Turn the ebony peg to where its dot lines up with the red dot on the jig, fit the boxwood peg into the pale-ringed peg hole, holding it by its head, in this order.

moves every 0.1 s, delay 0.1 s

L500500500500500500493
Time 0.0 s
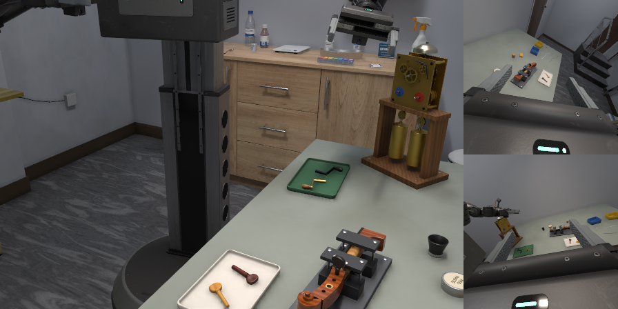C523 R437513485589507454454503411110e322538530 L564533472471529409405483524110e599470579

L497503490501499500500e505510494
L492508475502498501485e514519478
L488514460505495503500
L487520451509491504493
L486524447512489505500
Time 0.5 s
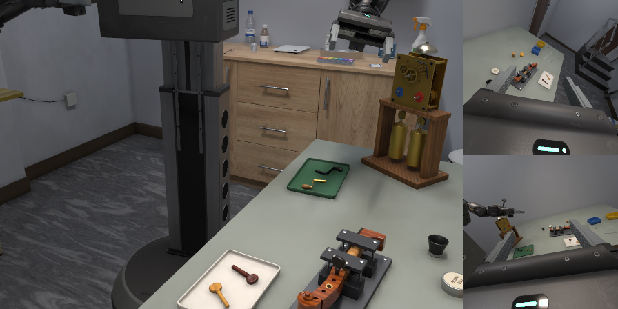C523 R437513485589507454454503411110e322538530 L561537462474532409404479519089e603475571

L484526447513487506493
L484528448513487506500
L484530450514487506493
L485532451514487506500
L486534451514486506492
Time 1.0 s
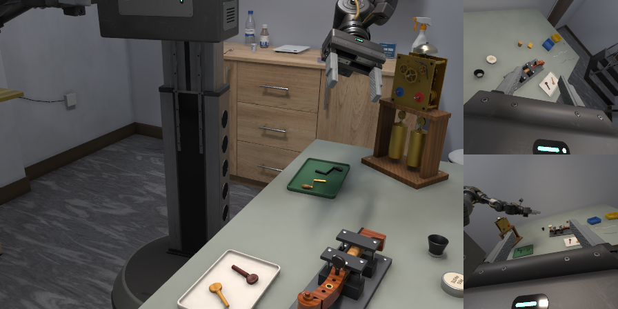C523 R437513485589507454454503411110e322538530 L553551436488550414406468494074e609484534

L486534452513486506500
L486534454514486506493
L486536456515486507500
L487537458515485507493e466534439
L488537461515485507500
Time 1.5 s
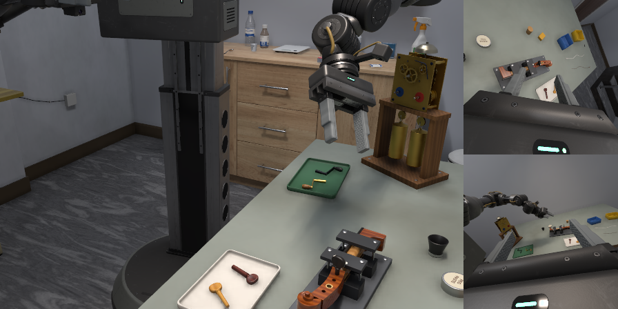C523 R437513485589507454454503411110e322538530 L547568413500568427414462465053e601503502

L489534464515486506492
L490534469515486506500
L491532472515486506500
L493528477514486506500
L495524483513487506500
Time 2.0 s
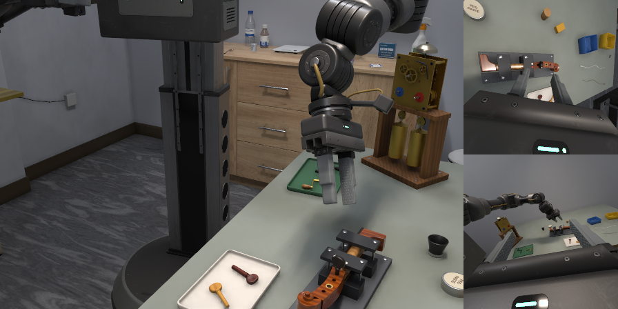C523 R437513485589507454454503411110e322538530 L542585397506584447431465437044e583514478

L497520488511489505500
L498516491508493504500
L499511494504496502500
hold
hold
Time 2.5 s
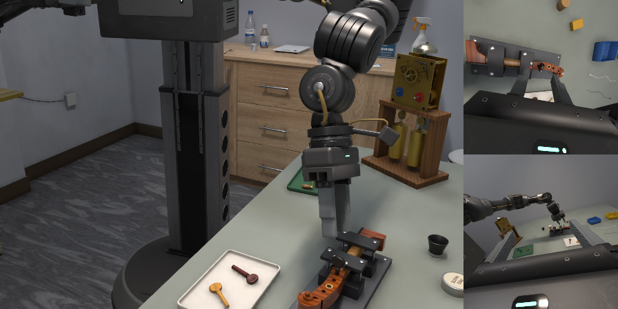C523 R437513485589507454454503411110e322538530 L540593391507591460442471424044e571518468

hold
L501512495500502499484
L501524489500503499500
L501528487500503499500
L501521489500502499486
L501513494
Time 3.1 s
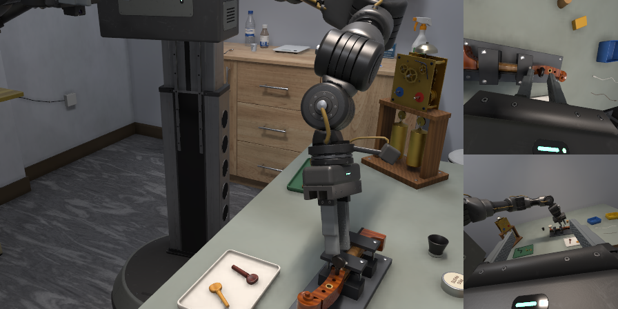C523 R437513485589507454454503411110e322538530 L541600388507591460440472425028e567522467

L501506498
hold
hold
L500500499500500500487
hold
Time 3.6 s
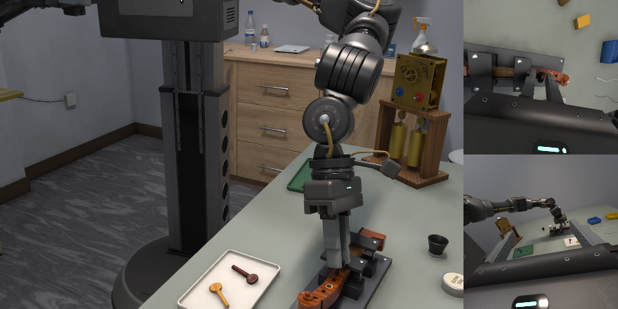C523 R437513485589507454454503411110e322538530 L541603386507591460439472426021e565523466

L500500500
hold
L500500500500501500497
L500500500500505498500
L500501500500510496500
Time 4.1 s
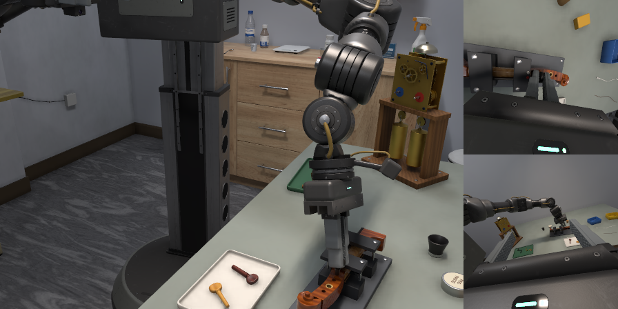C523 R437513485589507454454503411110e322538530 L541603386507592460438473426010e565523466

L500501500501517493500
L500501500501524490500
L500501500502533486500
L500501500502538483500
L500501500503541482500
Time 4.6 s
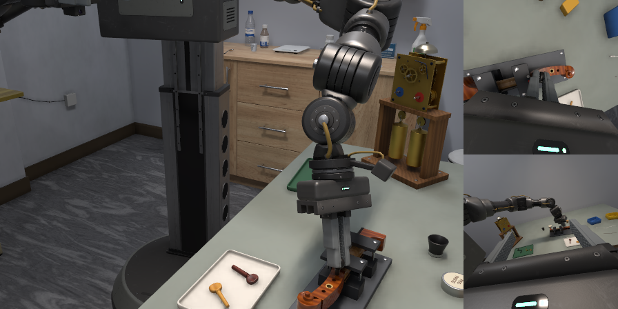C523 R437513485589507454454503411110e322538530 L541603386507591460411487456008e565521465

L500501500503542482500
L500500500503541483500
L500500500503539483500e499489497
L500500500502532486500
L500500500501523489500
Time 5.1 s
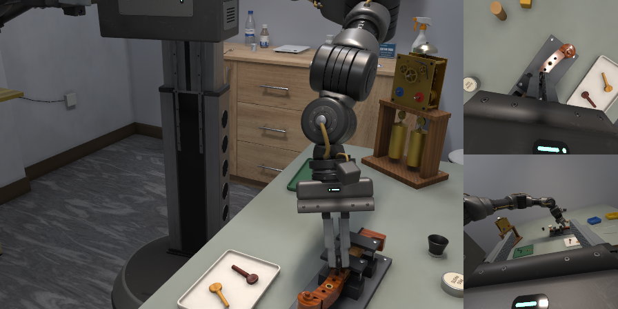C523 R437513485589507454454503411110e322538530 L541604386506591460404516521008e565517464

L500500500501512494500
hold
hold
hold
L501500500500500500517
hold
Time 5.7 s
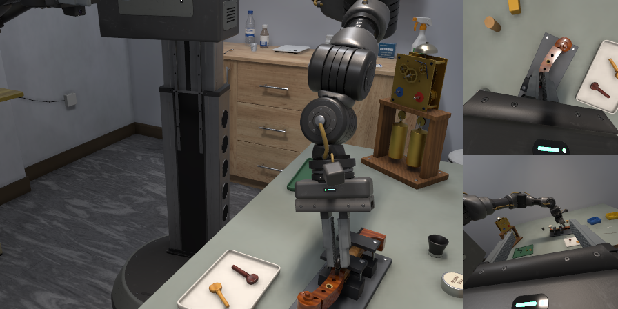C523 R437513485589507454454503411110e322538530 L541604386507591460409522536009e564515463

hold
hold
hold
hold
L499496501500500500506
L499491504
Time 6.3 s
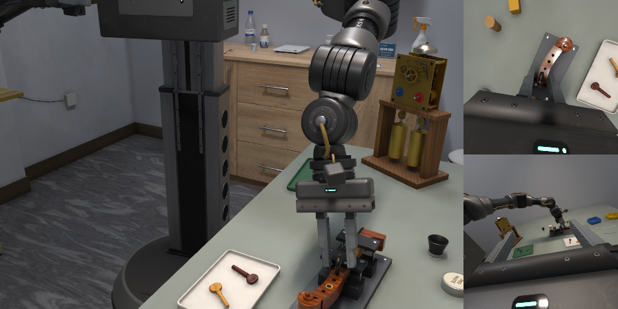C523 R437513485589507454454503411110e322538530 L541604386507591460409522536026e564516463

L499484507500503498512
L499477510500508496500
L499478509501517493500
L499487506502527488500
L500497502503536484500
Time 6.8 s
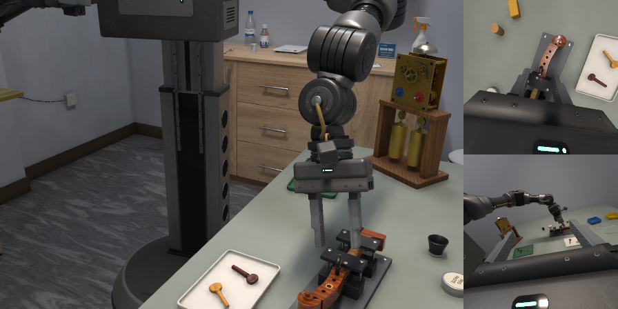C523 R437513485589507454454503411110e322538530 L541596389507591459415527546044e569511465

L499501500504545480500
L500501500504550478500
L500499500504552477500
L496500502504544479500
L486502503503532483500e489492492
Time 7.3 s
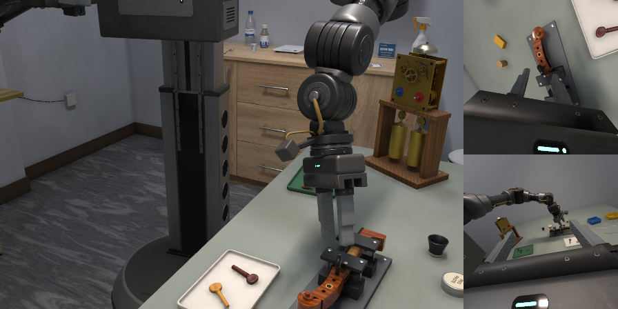C523 R437513485589507454454503411110e322538530 L541595390507591460480541589044e568507464

L477505505501521486500e483495489
L471506507501517487500
L467505509501516487500
L465505510501516487500
L463506510501516487500
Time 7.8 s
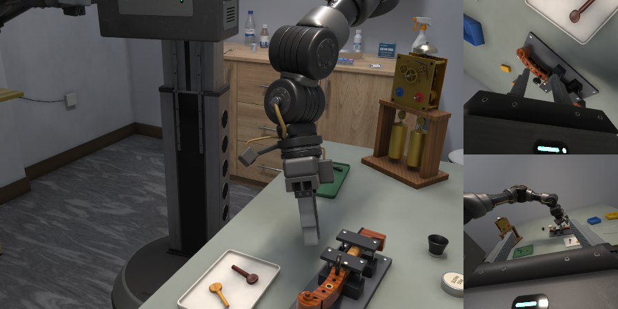C523 R437513485589507454454503411110e322538530 L532597392513590459524537589044e560505459

L460507510501516487500
L459508510501516487500
L459508510501516487500
L460509509501516487500
L463509508501516487500
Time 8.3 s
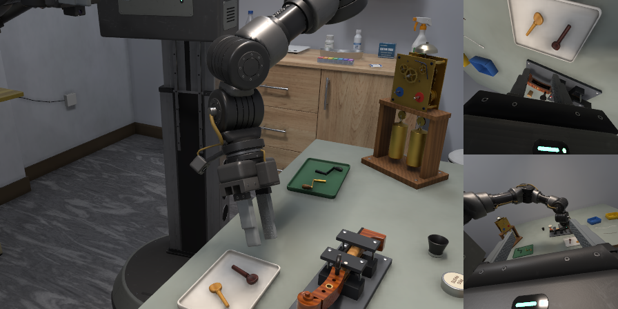C523 R437513485589507454454503411110e322538530 L511601397521587455558526577044e542507452

L466510506501516488500
L471510505501516488500
L475510502501515488500
L482510500500515488500
L488510498500512490500
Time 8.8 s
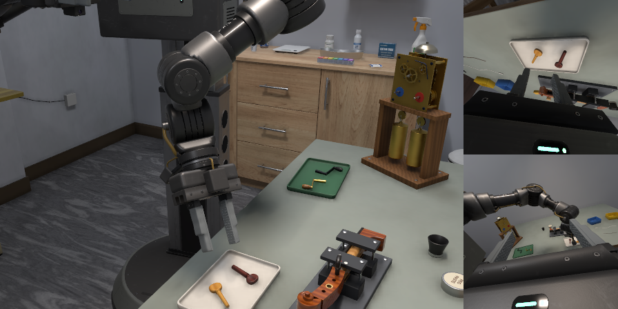C523 R437513485589507454454503411110e322538530 L495606400526583450580510559044e523510449

L494510497500509493500
L497507496500505496500
hold
hold
L501500500500500500500
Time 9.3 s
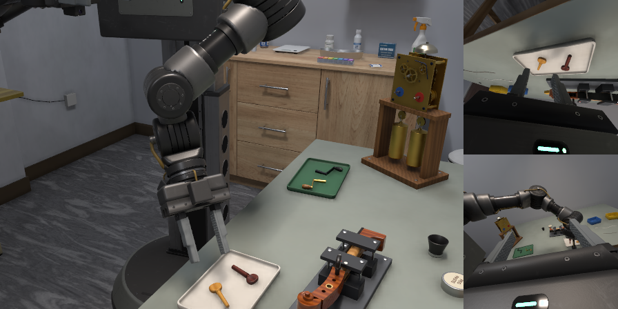C523 R437513485589507454454503411110e322538530 L491610399528580447588500547044e516513449

hold
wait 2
L503508495500500500486
L506516489
L508522487
L506521489500499500500
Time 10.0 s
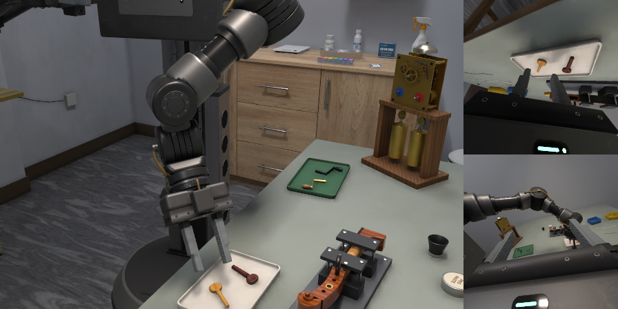C523 R437513485589507454454503411110e322538530 L493614396529580447588500547033e516515449

L504517493
L501513496
L501508499
L501506500
hold
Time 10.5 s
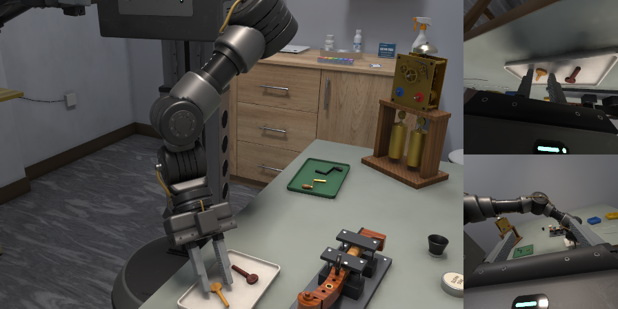C523 R437513485589507454454503411110e322538530 L494621393529580447588500548030e513521451

hold
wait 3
L499500500500501500500
L498500500500502500470
hold
L499500500
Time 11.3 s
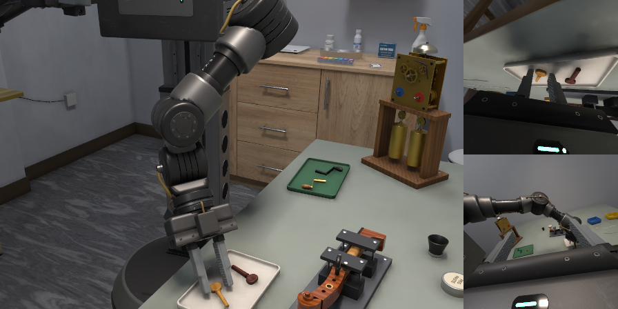C523 R437513485589507454454503411110e322538530 L494621393528580447588500547029e513521451

hold
L500499500e498496499
L500494500
L500487500
L500479500
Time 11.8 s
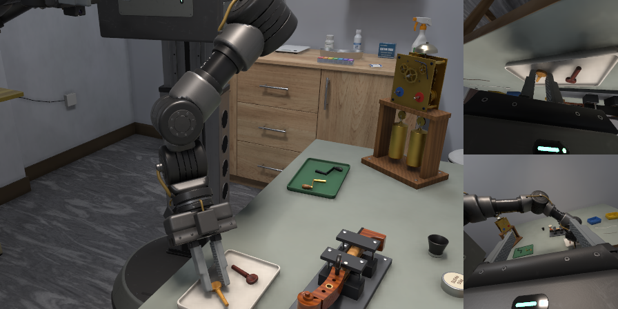C523 R437513485589507454454503411110e322538530 L494620393528580447589500546021e513520450

L500476500
L501483500
hold
L500499500
hold
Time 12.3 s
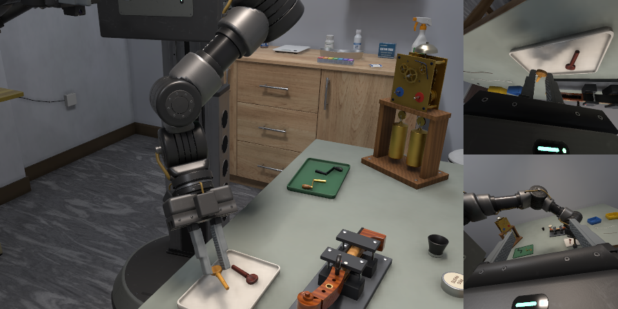C523 R437513485589507454454503411110e322538530 L494612393528580447589500546021e515514449

hold
L502495500501495506500
L505490499501490511500
L509487498501487515500
L510487499501487516500
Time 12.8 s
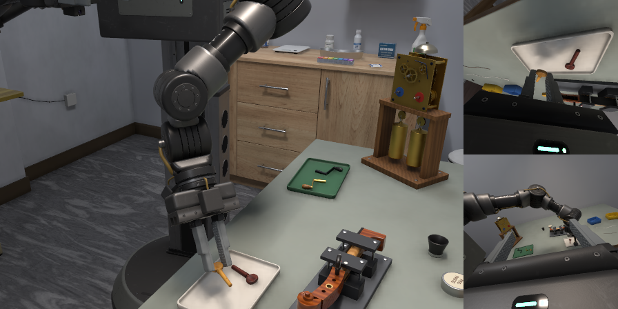C523 R437513485589507454454503411110e322538530 L495610393525583449584507554021e518512449

L511487498502486516500
L511487497502486516500
L513488497502486516500
L514489497501486517500
L516489496501486516500
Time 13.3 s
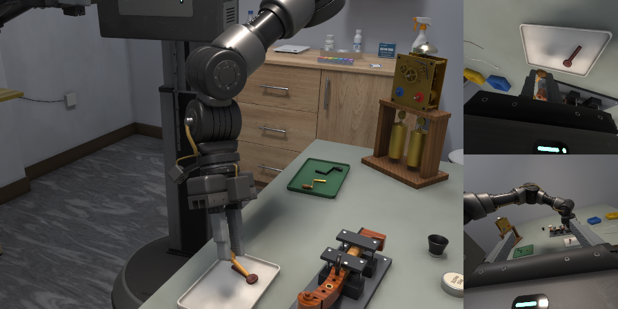C523 R437513485589507454454503411110e322538530 L501604392513589456564526572021e533508450

L517490496501486516500
L517490496502486516500
L517491495502486517500
L518490495502486517500
L518491495501486516500
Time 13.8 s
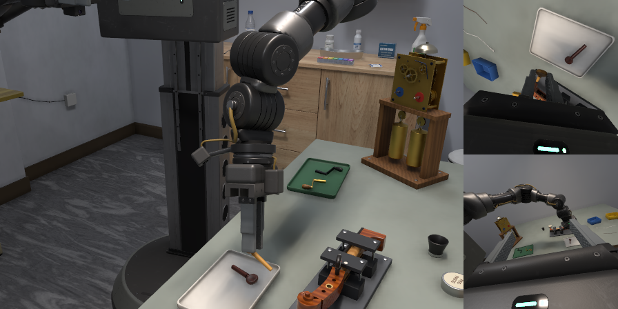C523 R437513485589507454454503411110e322538530 L509599390498592460536538585021e549506454

L519491495501486516500
L518492494501486516500
L519493494501486516500
L518494494501486516500
L518494494501486516500
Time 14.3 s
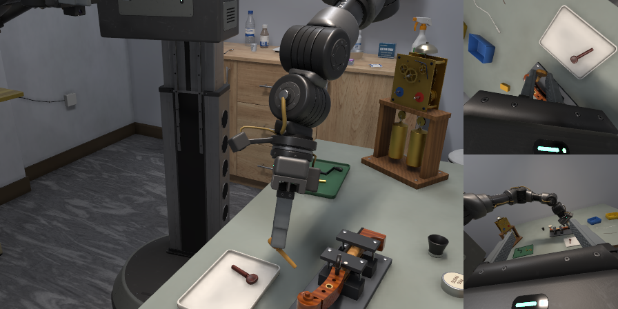C523 R437513485589507454454503411110e322538530 L518595387483590459503542591021e562507460

L518494495502486516500
L518494495502486516500
L517494494501486517500
L516496494501486516500
L516496494501486516500
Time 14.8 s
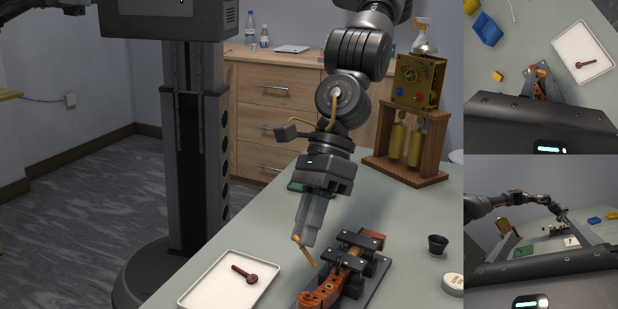C523 R437513485589507454454503411110e322538530 L527592384469584456471536589021e571509467

L514496495501486516500
L514497496501486516500
L513497496501486516500
L511497495501486517500
L509498495501486517500
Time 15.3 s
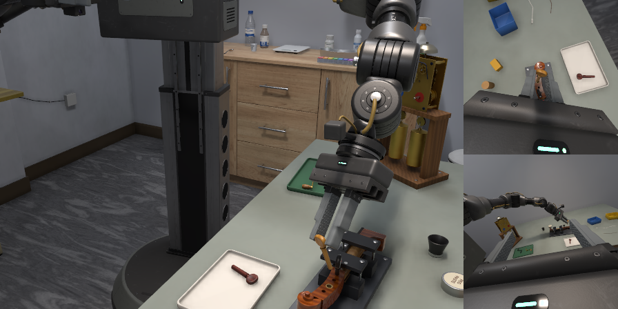C523 R437513485589507454454503411110e322538530 L534591382459575449443522579021e578513473

L508499496501486516500
L506500497501486515500
L505500498501486515500
L503500498501488514500
L502501499501490512500
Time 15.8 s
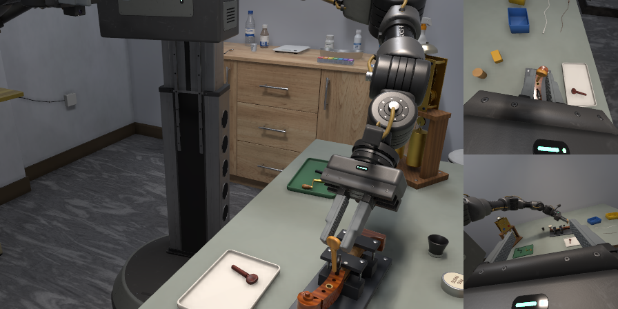C523 R437513485589507454454503411110e322538530 L537590380453565440422502563021e582518478

L501506500501494507500
L500510500
L499510500
L499508500
L500504500
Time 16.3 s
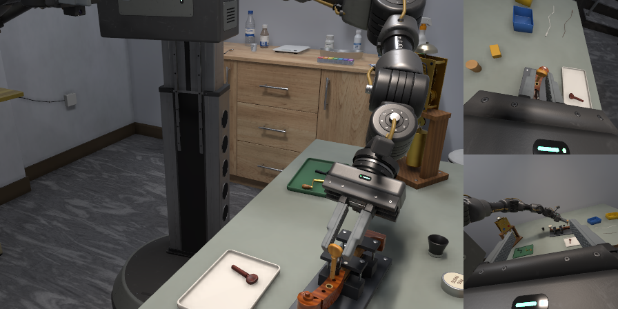C523 R437513485589507454454503411110e322538530 L537594380452561437418495557021e582521479

L500502500
hold
hold
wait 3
L499503502
L499505504499500501500
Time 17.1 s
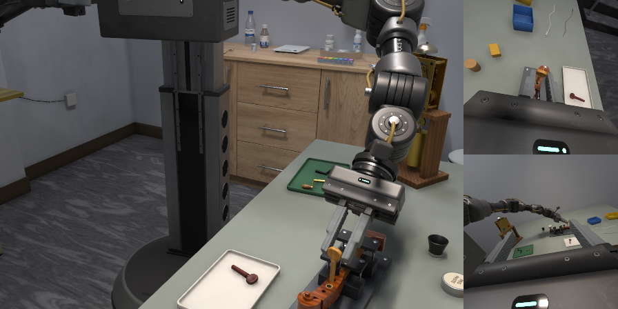C523 R437513485589507454454503411110e322538530 L537595379452561437418495557021e581522479

L499507503
L500505501
L499504500
L499504500
L500504500
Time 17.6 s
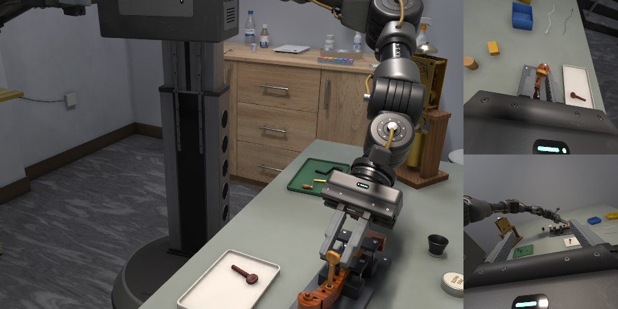C523 R437513485589507454454503411110e322538530 L537597380452560436418495557021e581524479

L500504501
L500503501
hold
hold
hold
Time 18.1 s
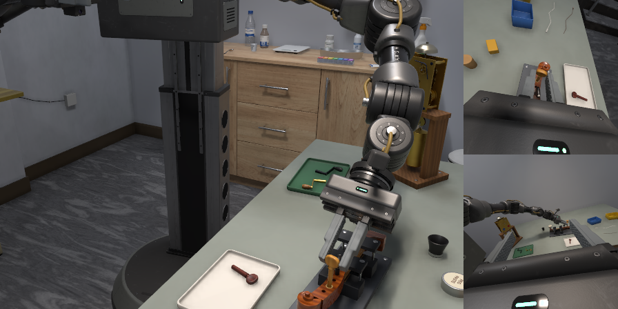C523 R437513485589507454454503411110e322538530 L537599380452560436418495557021e580525479

L500503500
L500505500
L500507500
L500507500501500500510
L500506500501500499508
hold
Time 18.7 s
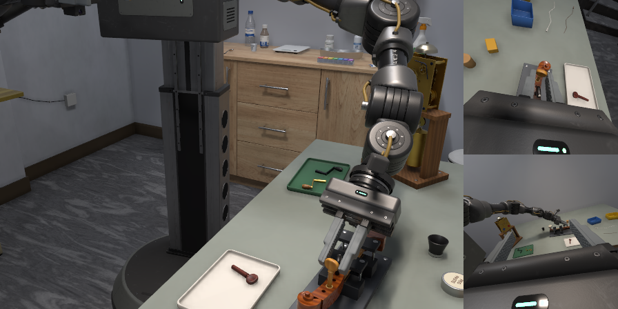C523 R437513485589507454454503411110e322538530 L537600380452560436418495557024e580526479

hold
L500498500500499500500
L500496500501494499500
L500494500503488498500
L499493500504484497500
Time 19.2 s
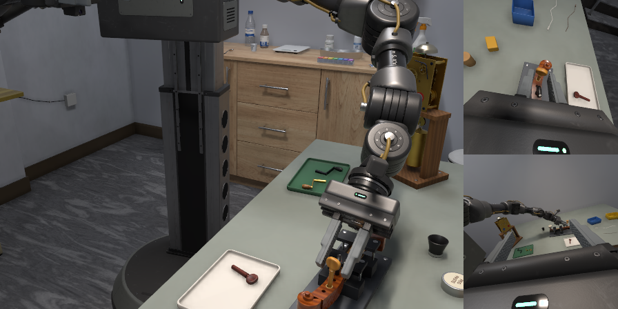C523 R437513485589507454454503411110e322538530 L537601380454561436417495555029e580526479

L500492500505482497500
L499493500505481497500
L499494500505481497500
L499496499506481497500
L500496499506481497500
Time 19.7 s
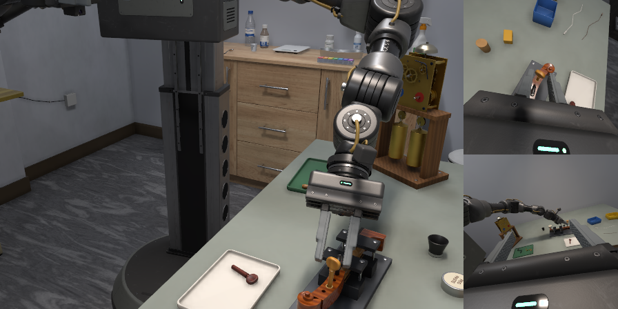C523 R437513485589507454454503411110e322538530 L537598380477568431404496528029e580523479

L500497500506481498500e487496486
L500496500506481499500
L500497499506481499500
L500498499507481499497
L499499499507481500500
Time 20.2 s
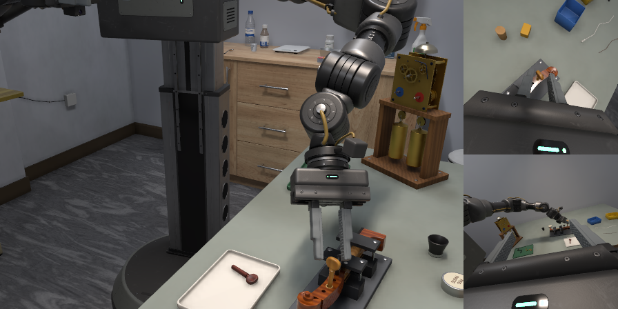C523 R437513485589507454454503411110e322538530 L537596380501575434400497496029e574522472

L500499500506481500497
L500500500506481500500
L500500500506481501500
L500501499507480502500
L500501499506480502496
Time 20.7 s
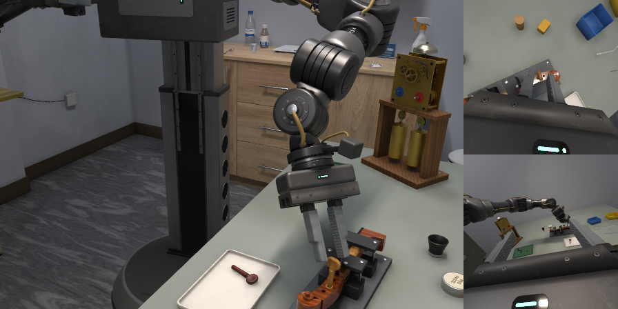C523 R437513485589507454454503411110e322538530 L537596380519582446407498464025e563523464

L500502500506481502500
L500503501506481502497
L501502500505481503500
L500504500505482503500
L500508500504486503500
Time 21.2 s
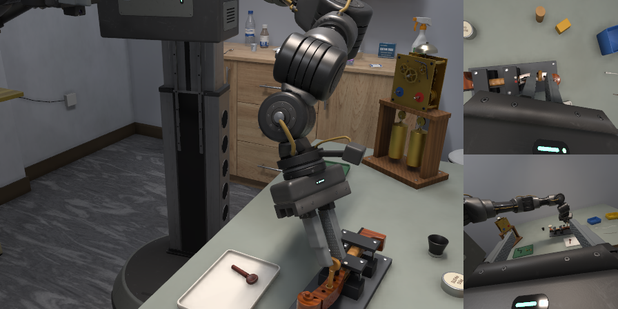C523 R437513485589507454454503411110e322538530 L537597380531588463423499436018e547523457

L500512501503490502500
L501510501501494501500
L500505501500498500497
hold
L500500500500500500482
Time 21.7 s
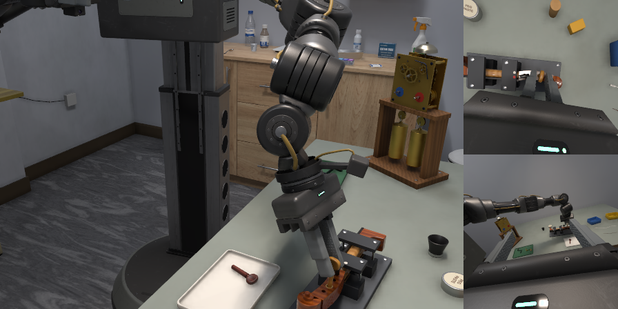C523 R437513485589507454454503411110e322538530 L537601380533590471434500425018e539524454

hold
hold
hold
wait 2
L500502500
L500504500
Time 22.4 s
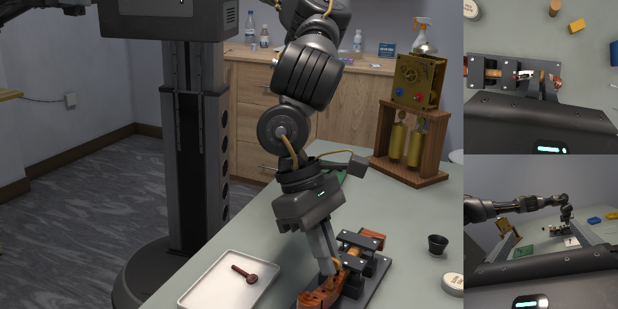C523 R437513485589507454454503411110e322538530 L537601380533590471434500425008e538524454

L500507500
L500509500
L500510500
L501511500
L501510500
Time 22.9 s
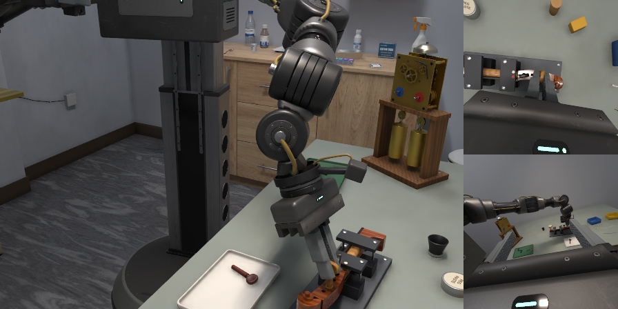C523 R437513485589507454454503411110e322538530 L537603380533590471434500424008e538525454

L501513500
hold
hold
L501500500
L502495500
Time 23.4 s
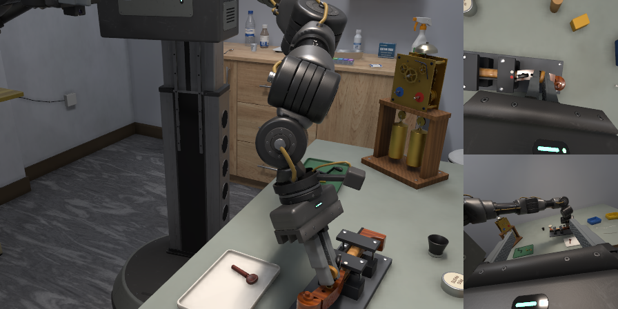C523 R437513485589507454454503411110e322538530 L537606380533590471434500425008e537526455

L501492500
L501491499
L501491499
hold
hold
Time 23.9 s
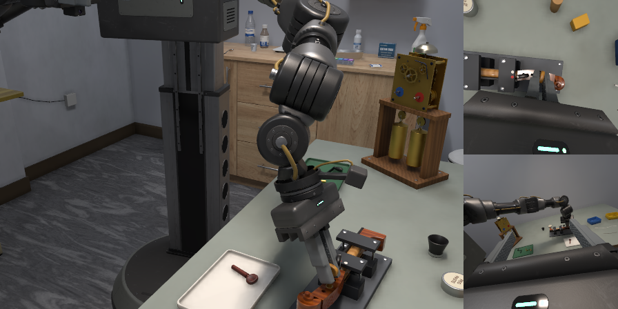C523 R437513485589507454454503411110e322538530 L537604380533590472434500425008e537525455

hold
hold
L500499500500500500510
L501499500500500500507
hold
hold
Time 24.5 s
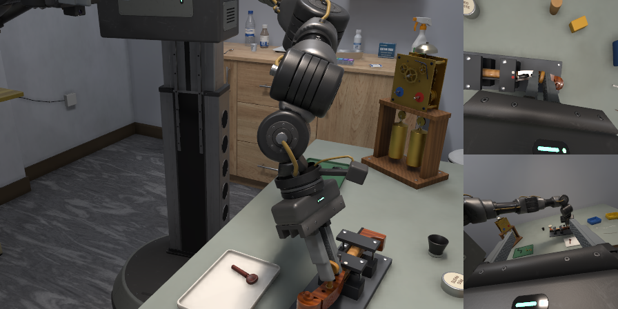C523 R437513485589507454454503411110e322538530 L537603379533590471434500424018e538525454

L499499500
L499496500
L499494500
L500494501
L500496501
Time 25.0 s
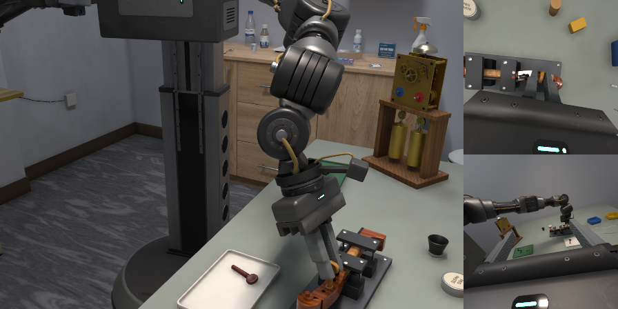C523 R437513485589507454454503411110e322538530 L537602379533590471434500425015e538524454

hold
hold
L500500500500500500486
hold
hold
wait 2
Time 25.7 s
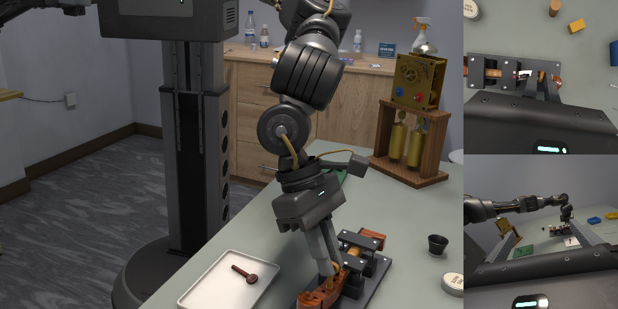C523 R437513485589507454454503411110e322538530 L537601380533590471434500425015e539524454

hold
hold
hold
L500502500
L500505500
L500507500
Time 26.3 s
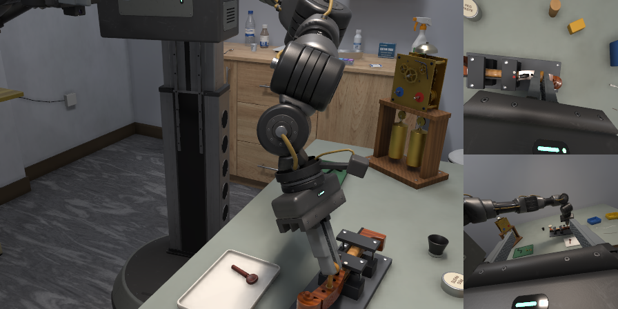C523 R437513485589507454454503411110e322538530 L537601380533590471434500425005e538524454

L500509500
L500511500
L501513500
L501515500
L501513500
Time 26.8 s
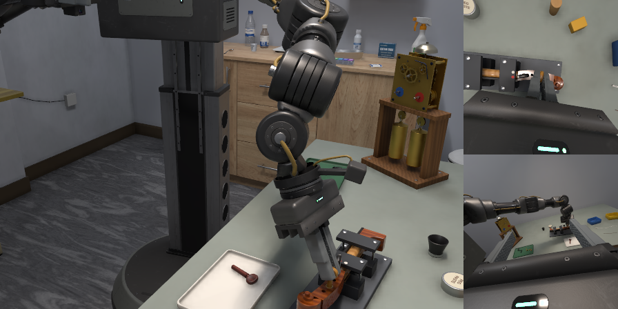C523 R437513486589507454454503411110e322538530 L537604380533590471434500424006e538525455

hold
hold
L501505500
L501500500
L501497500
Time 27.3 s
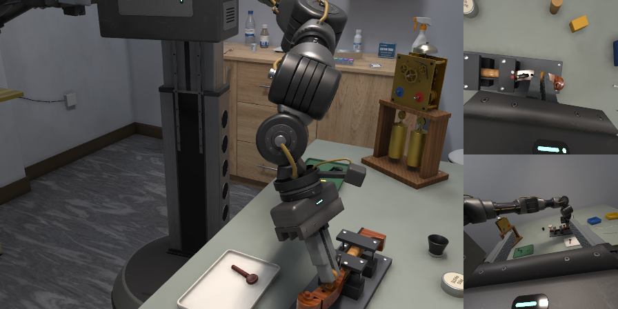C523 R437513485589507454454503411110e322538530 L537604380533590471434500424005e537526455

L501496500
L501495500
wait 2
L501497500
L500499500499500499510
L501499500499500499509
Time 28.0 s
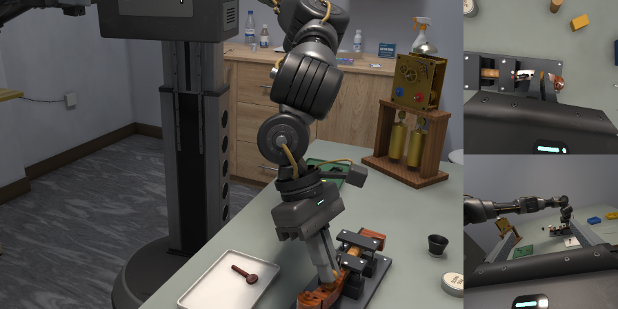C523 R437513485589507454454503411110e322538530 L537604380532590472434500425005e538525455

L500500500
hold
L499499500
L497488503
L493474506
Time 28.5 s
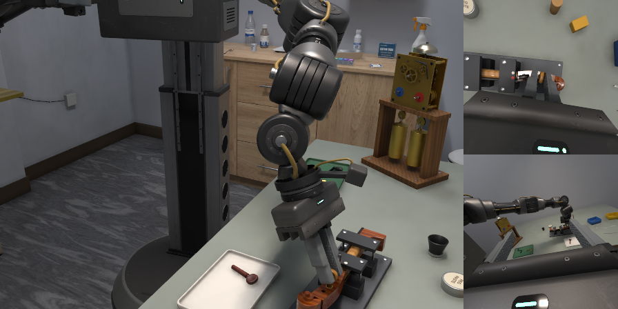C523 R437513485589507454454503411110e322538530 L537604380533590471434500425014e538525455

L491462508
L490457509500500500540
L490461508501500500540e503476495
L491467506501500500540e501466493
L493472506501499500540e501459493
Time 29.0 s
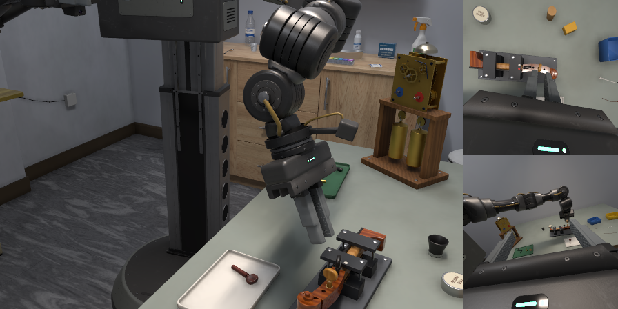C523 R437513485589507454454503411110e322538530 L533588383533590470434499425018e542518454

L494474507501499500538e502459495
L494475508e500463496
L496482506e500475498
L499491503
hold
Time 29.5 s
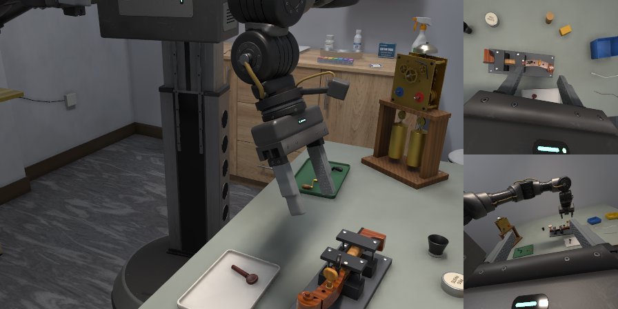C523 R437513485589507454454503411110e322538530 L530576386533590471434500425070e543501451

hold
hold
hold
hold
hold
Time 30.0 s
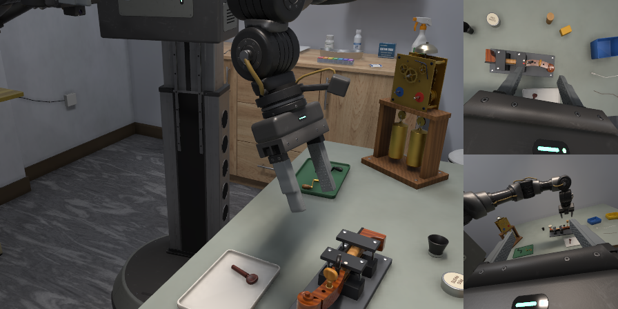C523 R437513485589507454454503411110e322538530 L530575386533590472434500425070e542500451

hold
hold
hold
hold
hold
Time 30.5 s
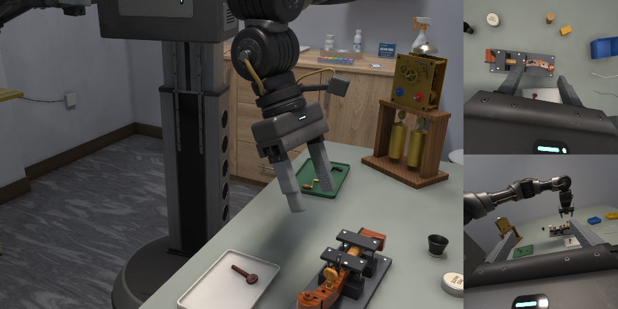C523 R437513485589507454454503411110e322538530 L530575386533590472434500425070e542500451

hold
hold
hold
hold
hold
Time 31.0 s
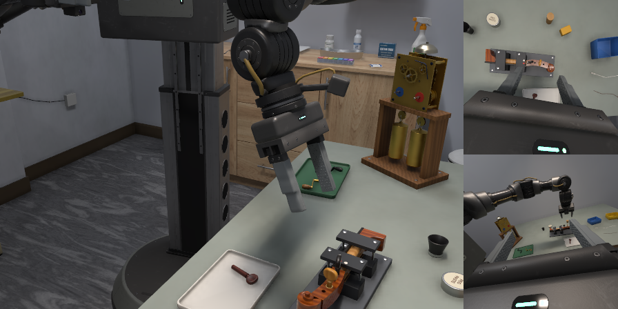C523 R437513485589507454454503411110e322538530 L530575386533590472434500425070e542500451

done
